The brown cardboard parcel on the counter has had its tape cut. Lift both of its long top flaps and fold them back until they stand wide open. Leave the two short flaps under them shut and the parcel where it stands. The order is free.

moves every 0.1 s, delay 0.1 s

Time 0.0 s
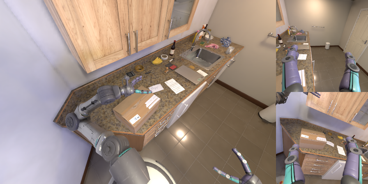C551 R581613264446513583572456554083t500450596i508549597m492549597e589595177 L507585333591507542542496409083t500550596i508451597m492451597e427619305

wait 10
R500502500 L500502500
R500506500e500507500 L500506500e500507500
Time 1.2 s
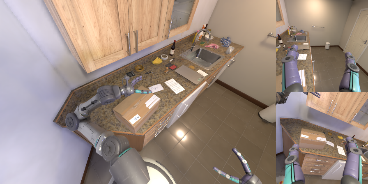C551 R581613264446513583572456554083t500450596i508549597m492549597e589595177 L507586333591507542542496409083t500550596i508451597m492451597e427619305

R500513500e500514500 L500513500e500514501
R500519500e500519500 L500519500e500520500
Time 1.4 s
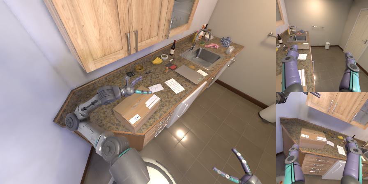C551 R581613264446513583572456554083t500450596i508549597m492549597e589595177 L507586333591507542542496409083t500550596i508451597m492451597e427619305

R500524500e501521500 L500524500e498522497
R500524500e501521500 L500524500e498521496
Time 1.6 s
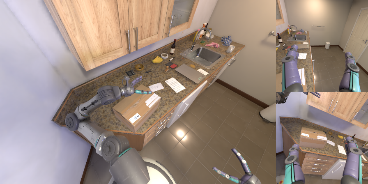C551 R581614264446513583572456554083t500450596i508549597m492549597e589595177 L507587333591507542542496409083t500550596i508451597m492451597e427619304

R500520500e500519500 L500520500e499519498
R500518500e500519500 L500518499e500519500
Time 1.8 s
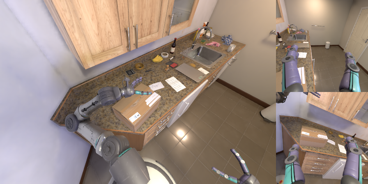C551 R581615264446513583572456554083t500450596i508549597m492549597e589596177 L507587333591507542542496409083t500550596i508451597m492451597e427620304

R500518500e500518500 L500518500e500519500
R500518500e500517500 L500518500e500518500
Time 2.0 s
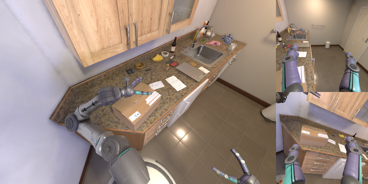C551 R581615264446513583572456554083t500450596i508549597m492549597e589596177 L507587333591507542542496409083t500550596i508451597m492451597e427620304

R499517500e499517500 L500517500e500518500
R499518500e499520500 L500518500e500519501
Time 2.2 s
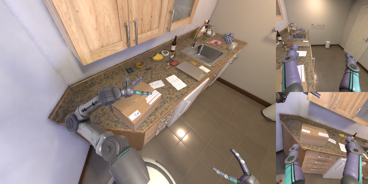C551 R581615264446513583572456554083t500450596i508549597m492549597e589595177 L507587333591507542542496409083t500550596i508451597m492451597e427620304

R500521500e500522500 L500521500e500522500
R500521500e500521500 L500521500e500521500
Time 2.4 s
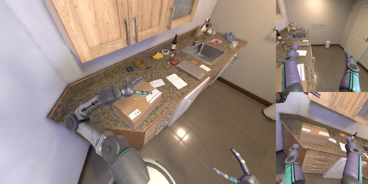C551 R581615264446513583572456554083t500450596i508549597m492549597e589595177 L507587333591507542542496409083t500550596i508451597m492451597e427619304

R500520499e500520500 L500520500e500521500
R500519499e500519500 L500519500e500520500
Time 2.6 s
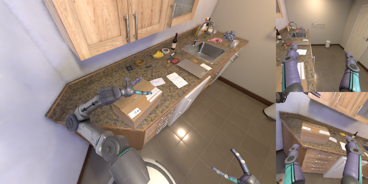C551 R581615264446513583572456554083t500450596i508549597m492549597e589595177 L507587333591507542542496409083t500550596i508451597m492451597e427619304

R500517500e500518500 L500517499e500518500
R500517500e500518500 L499516499e500517500
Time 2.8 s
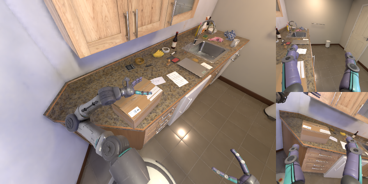C551 R581615264446513583572456554083t500450596i508549597m492549597e589596177 L507587333591507542542496409083t500550596i508451597m492451597e427620304

R500514500e499517500 L500514500e501517502
R500509500e499513500 L500509500e502513504
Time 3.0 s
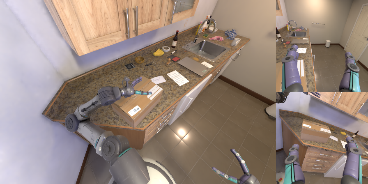C551 R581614264446513583572456554083t500450596i508549597m492549597e589595177 L507586333591507541542496409083t500550596i508451597m492451597e427619304

R500503500
hold
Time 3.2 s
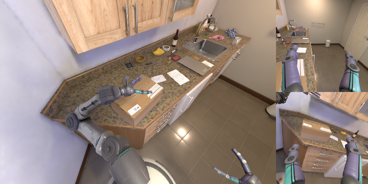C551 R581613264446513583572456554083t500450596i508549597m492549597e589595177 L507585333591507542542496409083t500550596i508451597m492451597e428619305

L500500500
hold
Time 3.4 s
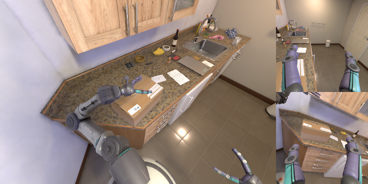C551 R581613264446513583572456554083t500450596i508549597m492549597e589595177 L507585333591507542542496409083t500550596i508451597m492451597e427619305

hold
L497505503499498503500t500497500i500503500m500503500
L493511507498497506500t500493500i500507500m500507500
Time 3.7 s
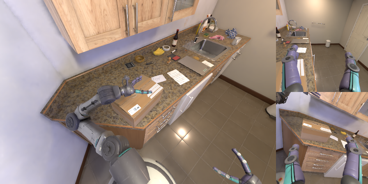C551 R581613264446513583572456554083t500450596i508549597m492549597e589595177 L507586333591507542542496409083t500550596i508451597m492451597e427619305

L490517511498495510500t500490498i500510498m500510498
L488522514497494512500t500489494i500511494m500511494
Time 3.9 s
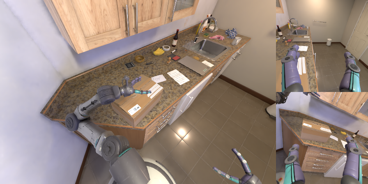C551 R581613264446513583572456554083t500450596i508549597m492549597e589595177 L505589335589513544545497411079t500546596i508455597m492455597e427619303

L486525516496492514500t500490492i500511491m500511491
L485527517496492515500t500492491i500511490m500511490
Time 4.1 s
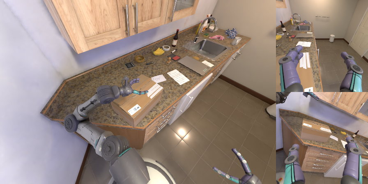C551 R581613264446513583572456554083t500450596i508549597m492549597e589595177 L502594338585522548549499413064t500538593i508463594m492463594e426619302

L485528517496492516500i500503495m500503495
L485528516495491516500t500497496i500503496m500503496
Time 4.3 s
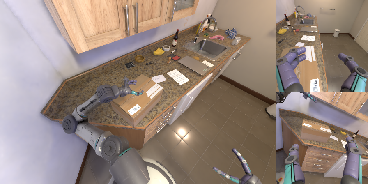C551 R581613264446513583572456554083t500450596i508549597m492549597e589595177 L499600342579533552554503416052t500533588i508470588m492470588e425619300

L485528516495491516500t500497497i500502498m500502498
L485529516496492516500t500497498
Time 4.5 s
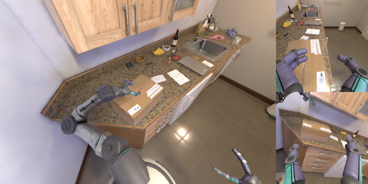C551 R581613264446513583572456554083t500450596i508549597m492549597e589595177 L496606346570544556559506420050t500532586i508470587m492470587e425617300

L486530516496492516500t500499501i500501500m500501500
L487530516496491516500t500498500i500500499m500500499
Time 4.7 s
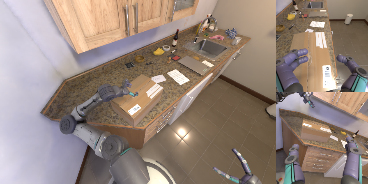C551 R581613264446513583572456554083t500450596i508549597m492549597e589595177 L492613349561554558563511423046t500530584i508472585m492472585e424616299

L487529516496491516500
L487530515496492516500t500499499
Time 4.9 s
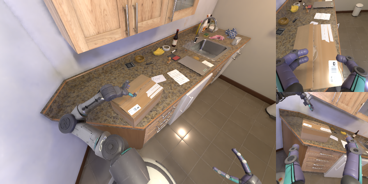C551 R581613264446513583572456554083t500450596i508549597m492549597e589595177 L489619353550562560566517427046t500529585i508472585m492472585e425615300

L488531514496492515500
L489531514496492515500
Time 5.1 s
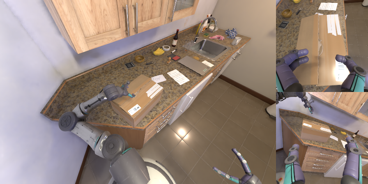C551 R581613264446513583572456554083t500450596i508549597m492549597e589595177 L486626356539569560568522430045t500529584i508473585m492473585e425613302

L490528512496492514500
L491524510497493512500
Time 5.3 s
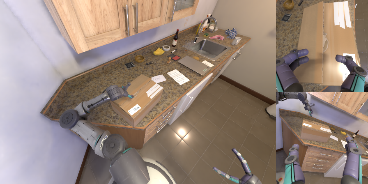C551 R581613264446513583572456554083t500450596i508549597m492549597e589595177 L484633359528575560570527434045t500529584i508473585m492473585e427612304

L494519508498495509500
L496513505498497507500
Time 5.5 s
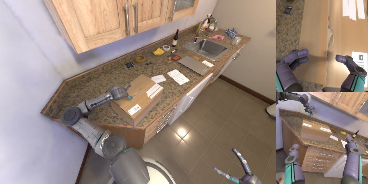C551 R581613264446513583572456554083t500450596i508549597m492549597e589595177 L482638361519578560570532436045t500529584i508473585m492473585e428612306

L498507502499498504500
hold
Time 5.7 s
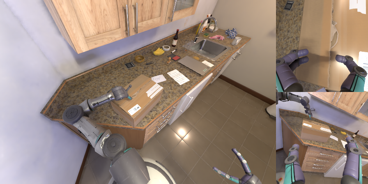C551 R581613264446513583572456554083t500450596i508549597m492549597e589595177 L481640362514580559570534437045t500529584i508473585m492473585e428611307

hold
hold
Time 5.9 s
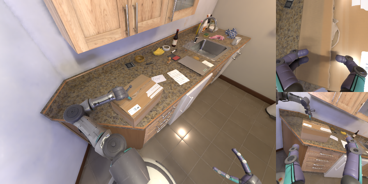C551 R581613264446513583572456554083t500450596i508549597m492549597e589595177 L481640362513580559570534438045t500529584i508473585m492473585e428611307

L500506500
L500514501
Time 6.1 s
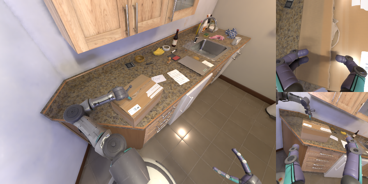C551 R581613264446513583572456554083t500450596i508549597m492549597e589595177 L481641362514580559570535438045t500529584i508473585m492473585e428611307

L500520501
L499521501
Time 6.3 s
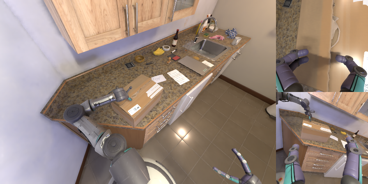C551 R581613264446513583572456554083t500450596i508549597m492549597e589595177 L481645362514580559570534438045t500529584i508473585m492473585e428612307

L498517502
L497513502
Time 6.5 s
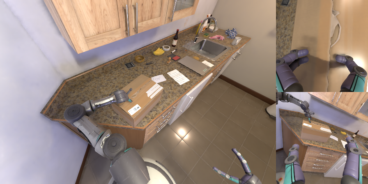C551 R581613264446513583572456554083t500450596i508549597m492549597e589595177 L481649362514580559570534438045t500529584i508473585m492473585e428612307

L497507503
L495503505
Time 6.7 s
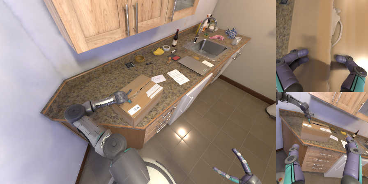C551 R581613264446513583572456554083t500450596i508549597m492549597e589595177 L480651363514580559570534438045t500529584i508473585m492473585e428612307

L493501506
L492500506
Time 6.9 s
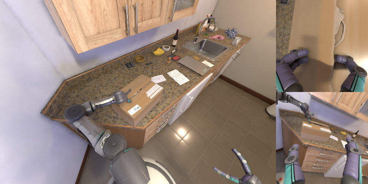C551 R581613264446513583572456554083t500450596i508549597m492549597e589595177 L479652364514580559570534438045t500529584i508473585m492473585e428612307

L493499506t500499500
L494498506
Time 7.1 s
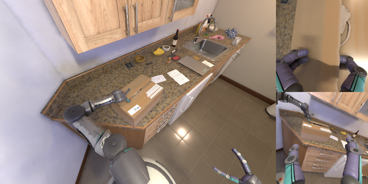C551 R581613264446513583572456554083t500450596i508549597m492549597e589595177 L477651366514580559570534438045t500529584i508473585m492473585e428612306

L496495504
L498492502
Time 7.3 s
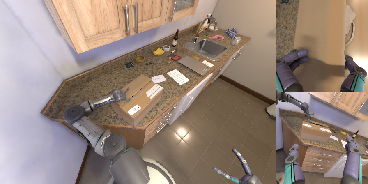C551 R581613264446513583572456554083t500450596i508549597m492549597e589595177 L476651366514580559570534437044t500528584i508473585m492473585e428612306

L498484502
L495477505
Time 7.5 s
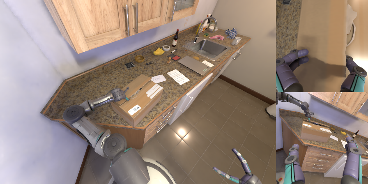C551 R581613264446513583572456554083t500450596i508549597m492549597e589595177 L476648367514580559570534438044t500528584i508473585m492473585e428612306

L488470510
L482466516
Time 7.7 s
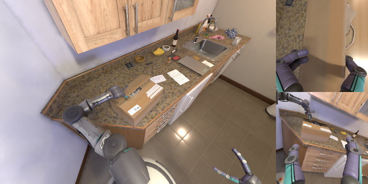C551 R581613264446513583572456554083t500450596i508549597m492549597e589595177 L474642369514580559570534438044t500528584i508473585m492473585e427612306

L475468522
L470474527
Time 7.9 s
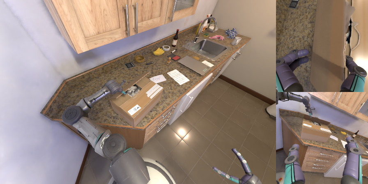C551 R581613264446513583572456554083t500450596i508549597m492549597e589595177 L468635373514580559570534438044t500528584i508473585m492473585e428611306

L467482530t500500499
L465491532
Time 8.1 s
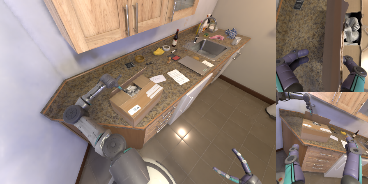C551 R581613264446513583572456554083t500450596i508549597m492549597e589595177 L461630380514580559570534437044t500528584i508473585m492473585e429611308

L465500533500500500500
L466508531
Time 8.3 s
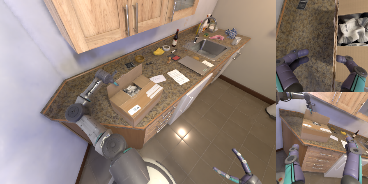C551 R581613264446513583572456554083t500450596i508549597m492549597e589595177 L454630387514580559570534437045t500529583i508473585m492473585e431611311

L471513525
L479512518
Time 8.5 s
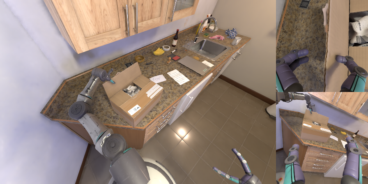C551 R581613264446513583572456554083t500450596i508549597m492549597e589595176 L448633392514580559570534437045t500529583i508473585m492473585e433611313

L493502507498500497500t500500501
L506491497494500494500
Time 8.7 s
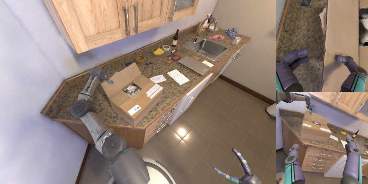C551 R581613264446513583572456554083t500450596i508549597m492549597e589595176 L445634394515580558571532437045t500529583i508473585m492473585e435611315

L519487490491501491500
L528488486488501490500
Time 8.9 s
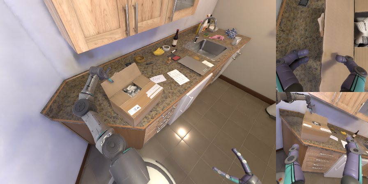C551 R581613264446513583572456554083t500450596i508549597m492549597e589595177 L449631392521583552572523435045t500529584i508473585m492473585e436611316

L533492485487502489500
L534497485486502490500
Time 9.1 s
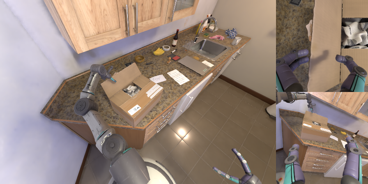C551 R581613264446513583572456554083t500450596i508549597m492549597e589595177 L456629389528585544573511432045t500529584i508473585m492473585e437611318

L535501485485502491500
L535504485484503492500
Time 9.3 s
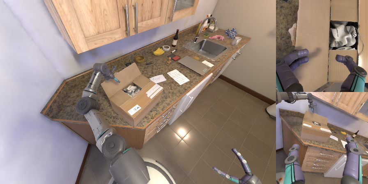C551 R581613264446513583572456554083t500450596i508549597m492549597e589595177 L464630386535587534572499431045t500529584i508473585m492473585e439610319

L535506486484503493500
L534508487484503494500
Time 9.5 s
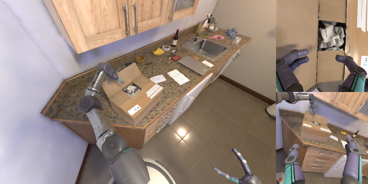C551 R581613264446513583572456554083t500450596i508549597m492549597e589595177 L472631383540589523570486430045t500529584i508473585m492473585e442610321

L533510487483502495500
L531512488483502497500
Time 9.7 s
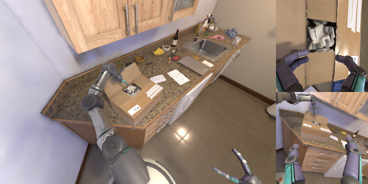C551 R581613264446513583572456554083t500450596i508549597m492549597e589595177 L479633380544589511568475431045t500529584i508473585m492473585e445610324

L530514489483502498500
L528515489483502498500
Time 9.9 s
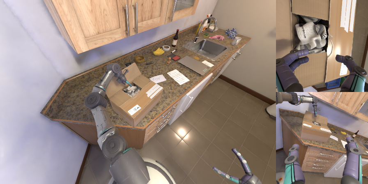C551 R581613264446513583572456554083t500450596i508549597m492549597e589595177 L485636377545589499566465434045t500529584i508473585m492473585e449610326

L524516491484502498500
L519515493486501499500
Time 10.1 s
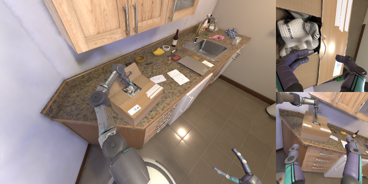C551 R581613264446513583572456554083t500450596i508549597m492549597e589595177 L491640375547588488565457438045t500529584i508473585m492473585e453611328

L513512495490501500500
L508509497493500501500e511506505
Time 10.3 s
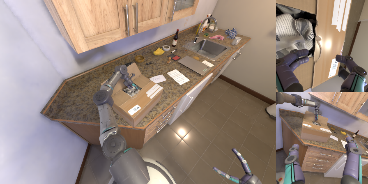C551 R581613264446513583572456554083t500450596i508549597m492549597e589595176 L494642374547586480565452441045t500529584i508473585m492473585e456611330

L504505498496500500500
hold
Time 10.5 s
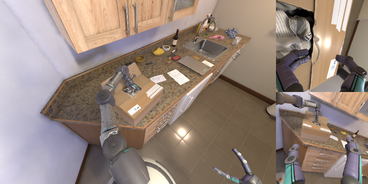C551 R581612264446513583572456554083t500450596i508549597m492549597e589595176 L495643373546586477565450443045t500529584i508473585m492473585e458611330

hold
hold
L501507499
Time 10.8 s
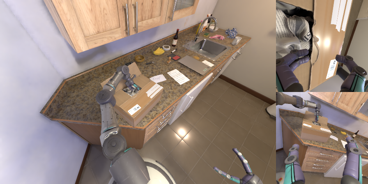C551 R581612264446513583572456554083t500450596i508549597m492549597e589595176 L495643373547585477564449443045t500529584i508473585m492473585e458611330

L502514498500500501500
L502519497
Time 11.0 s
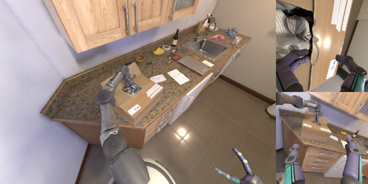C551 R581612264446513583572456554083t500450596i508549597m492549597e589595176 L495645373546586477565450443045t500529584i508473585m492473585e458612330

L503520496
L503517496
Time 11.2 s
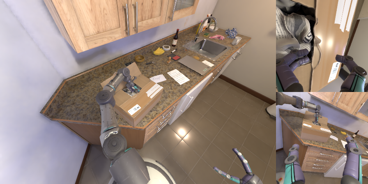C551 R581612264446513583572456554083t500450596i508549597m492549597e589595176 L496649372546586477565450443045t500529584i508473585m492473585e457613330

L503513497
L503508497
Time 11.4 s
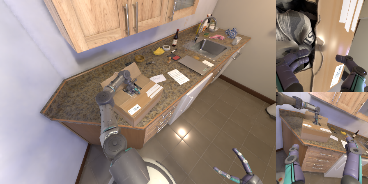C551 R581612264446513583572456554083t500450596i508549597m492549597e589595176 L496652372546586477565450443045t500529584i508473585m492473585e456614330

L504503496i500499501
L506500495
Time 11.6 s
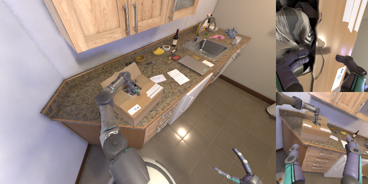C551 R581612264446513583572456554083t500450596i508549597m492549597e589595176 L497654371546586477565450443045t500529584i508473585m492473585e456614329

L507500493
L507499492
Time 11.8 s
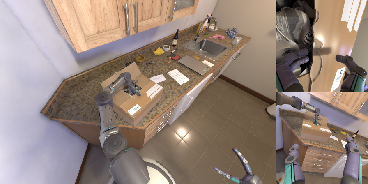C551 R581612264446513583572456554083t500450596i508549597m492549597e589595176 L499654370546586477565450443045t500529584i508472585m492473585e455614329

L507498493
L505494496
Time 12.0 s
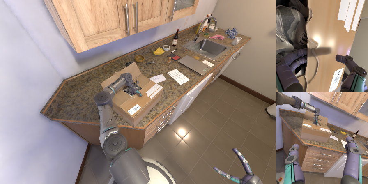C551 R581612264446513583572456554083t500450596i508549597m492549597e589595176 L500654368546586477565450442045t500529584i508472586m492473585e454614329

L502490499501500500500
L501482499502498500500
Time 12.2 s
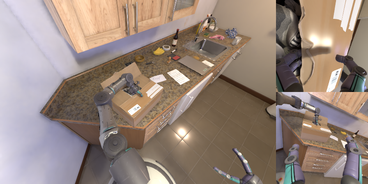C551 R581612264446513583572456554083t500450596i508549597m492549597e589595176 L501652367546586477565450442045t500529584i508472586m492473585e454613329

L502474497503496499500
L509465493505493498500i500501499
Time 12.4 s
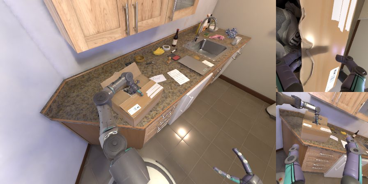C551 R581612264446513583572456554083t500450596i508549597m492549597e589595176 L501648367546586480566451443045t500529584i508472586m492473585e452612328

L516461487507490498500
L523462480508488498500
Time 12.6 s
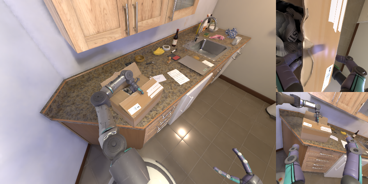C551 R581612264446513583572456554083t500450596i508549597m492549597e589595176 L504640366549586486569453445045t500529584i508472585m492473585e450611327

L529466475509487497500
L535475470509486496500
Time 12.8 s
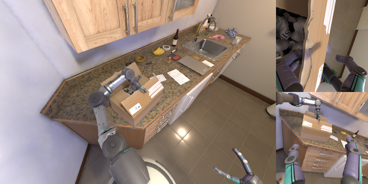C551 R581612264446513583572456554083t500450596i508549597m492549597e589595176 L509632361551586497573455448045t500529584i508473585m492473585e448610326

L538485467510485497500
L539496466510485497500
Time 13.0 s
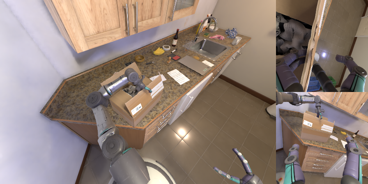C551 R581612264446513583572456554083t500450596i508549597m492549597e589595176 L517628355553585508577457453045t500529584i508473585m492473585e449609326

L537504468509487497500m500499501
L525506478506491498500
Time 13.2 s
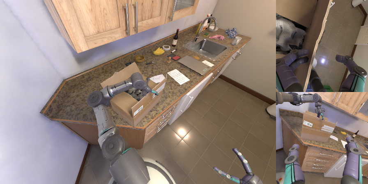C551 R581612264446513583572456554083t500450596i508549597m492549597e589595177 L525627348553582520581459458045t500529584i508473585m492473585e452609328

L512505488503495498500e508503505
L506505493501497499500
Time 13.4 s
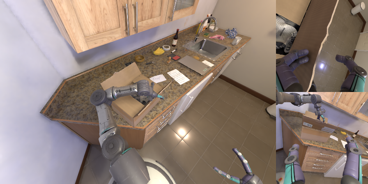C551 R581612264446513583572456554083t500450596i508549597m492549597e588594177 L530628344553581527582459461045t500529584i508473585m492472586e454609329

L505505495501497499500m500501500
Re501500500 L507504494502498500500e508505503
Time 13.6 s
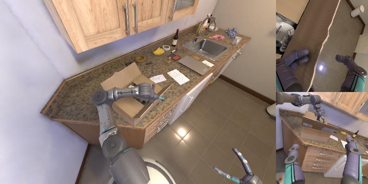C551 R581612264446513583572456554083t500450596i508549597m492549597e589595176 L531630343553580528583459462045t500529584i508473585m492472586e455610329

Re501500501 L509504493503499500500e513516505
L506505495502498500500m500501499e513524503
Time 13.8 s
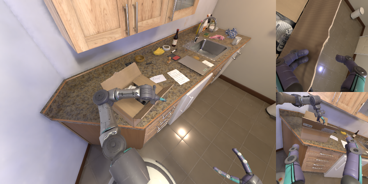C551 R581613264446513583572456554083t500450596i508549597m492549597e589595176 L533631342552579530583459462045t500529584i508473585m492472586e458613330

L501504498500497499500e507520501
L499501500
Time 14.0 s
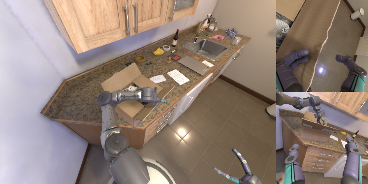C551 R581613264446513583572456554083t500450596i508549597m492549597e589595176 L534633341552579532584460463045t500529584i508473585m492472585e459618330

hold
hold
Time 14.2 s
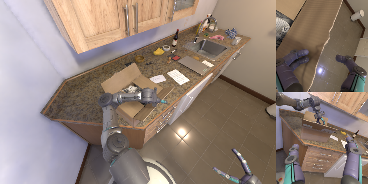C551 R581613264446513583572456554083t500450596i508549597m492549597e589595176 L534632341552579533584459464045t500529584i508473585m492473585e459618330

L499494501t500501500i500499501m500499501
L497486503t500504503i500495503m500495503e500491501
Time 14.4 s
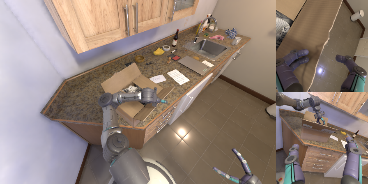C551 R581613264446513583572456554083t500450596i508549597m492549597e589595176 L534632341552579532584459464045t500529584i508473585m492473585e459618331

L495477504t500508507i500491507m500491507e500486501
L494470505t500509509i500489509m500489509e502484502
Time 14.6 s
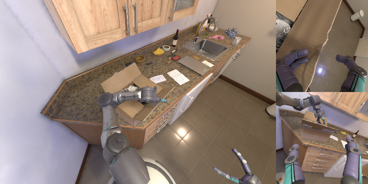C551 R581613264446513583572456554083t500450596i508549597m492549597e589595176 L533628342552579533584459464049t500531586i508470587m492470587e459615331

Re500498500 L495465505t500510509i500489509m500489509e504484501
L495462505t500511506i500489506m500489506e507483501
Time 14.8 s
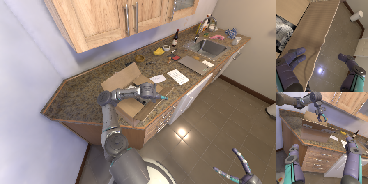C551 R581613264446513583572456554083t500450596i508549597m492549597e589595177 L532621343552579533584459464063t500537592i508462592m492462592e460612331

L496465504t500511503e506484501
L497470502i500494501m500494501e507486501
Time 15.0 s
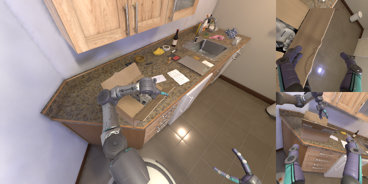C551 R581613264446513583572456554083t500450596i508549597m492549597e589595176 L531613344552579532584459464077t500544596i508455596m492455596e461608331

L498477501t500504500e508489501
L499485501e505491500
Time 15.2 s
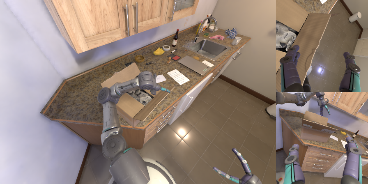C551 R581613264446513583572456554083t500450596i508549597m492549597e589595177 L530608344552579532584459464083t500549596i508452597m492452597e463606332

L500493500
hold
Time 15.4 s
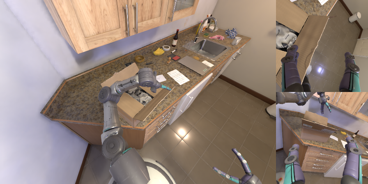C551 R581613264446513583572456554083t500450596i508549597m492549597e589595176 L530605344552579532584459464083t500550596i508451597m492451597e463604331

L500499500
hold
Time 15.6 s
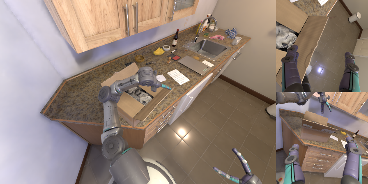C551 R581613264446513583572456554083t500450596i508549597m492549597e589595177 L530605344552579532584459464083t500550596i508451597m492451597e463604331

hold
hold
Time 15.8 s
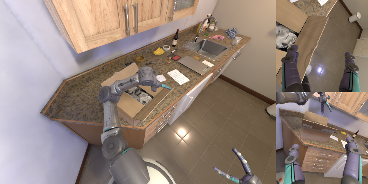C551 R581613264446513583572456554083t500450596i508549597m492549597e589595176 L530604344552579532584459464083t500550596i508451597m492451597e463604331

hold
hold
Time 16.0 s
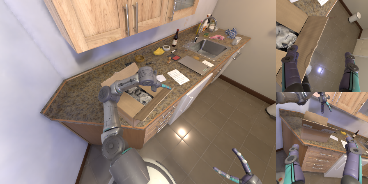C551 R581613264446513583572456554083t500450596i508549597m492549597e589595177 L530605344552579532584459464083t500550596i508451597m492451597e463604331

hold
hold
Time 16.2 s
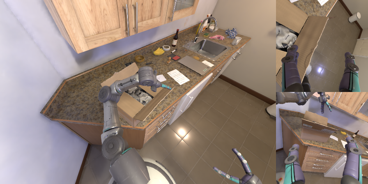C551 R581613264446513583572456554083t500450596i508549597m492549597e589595177 L530605344552579532584459464083t500550596i508451597m492451597e463604331

done
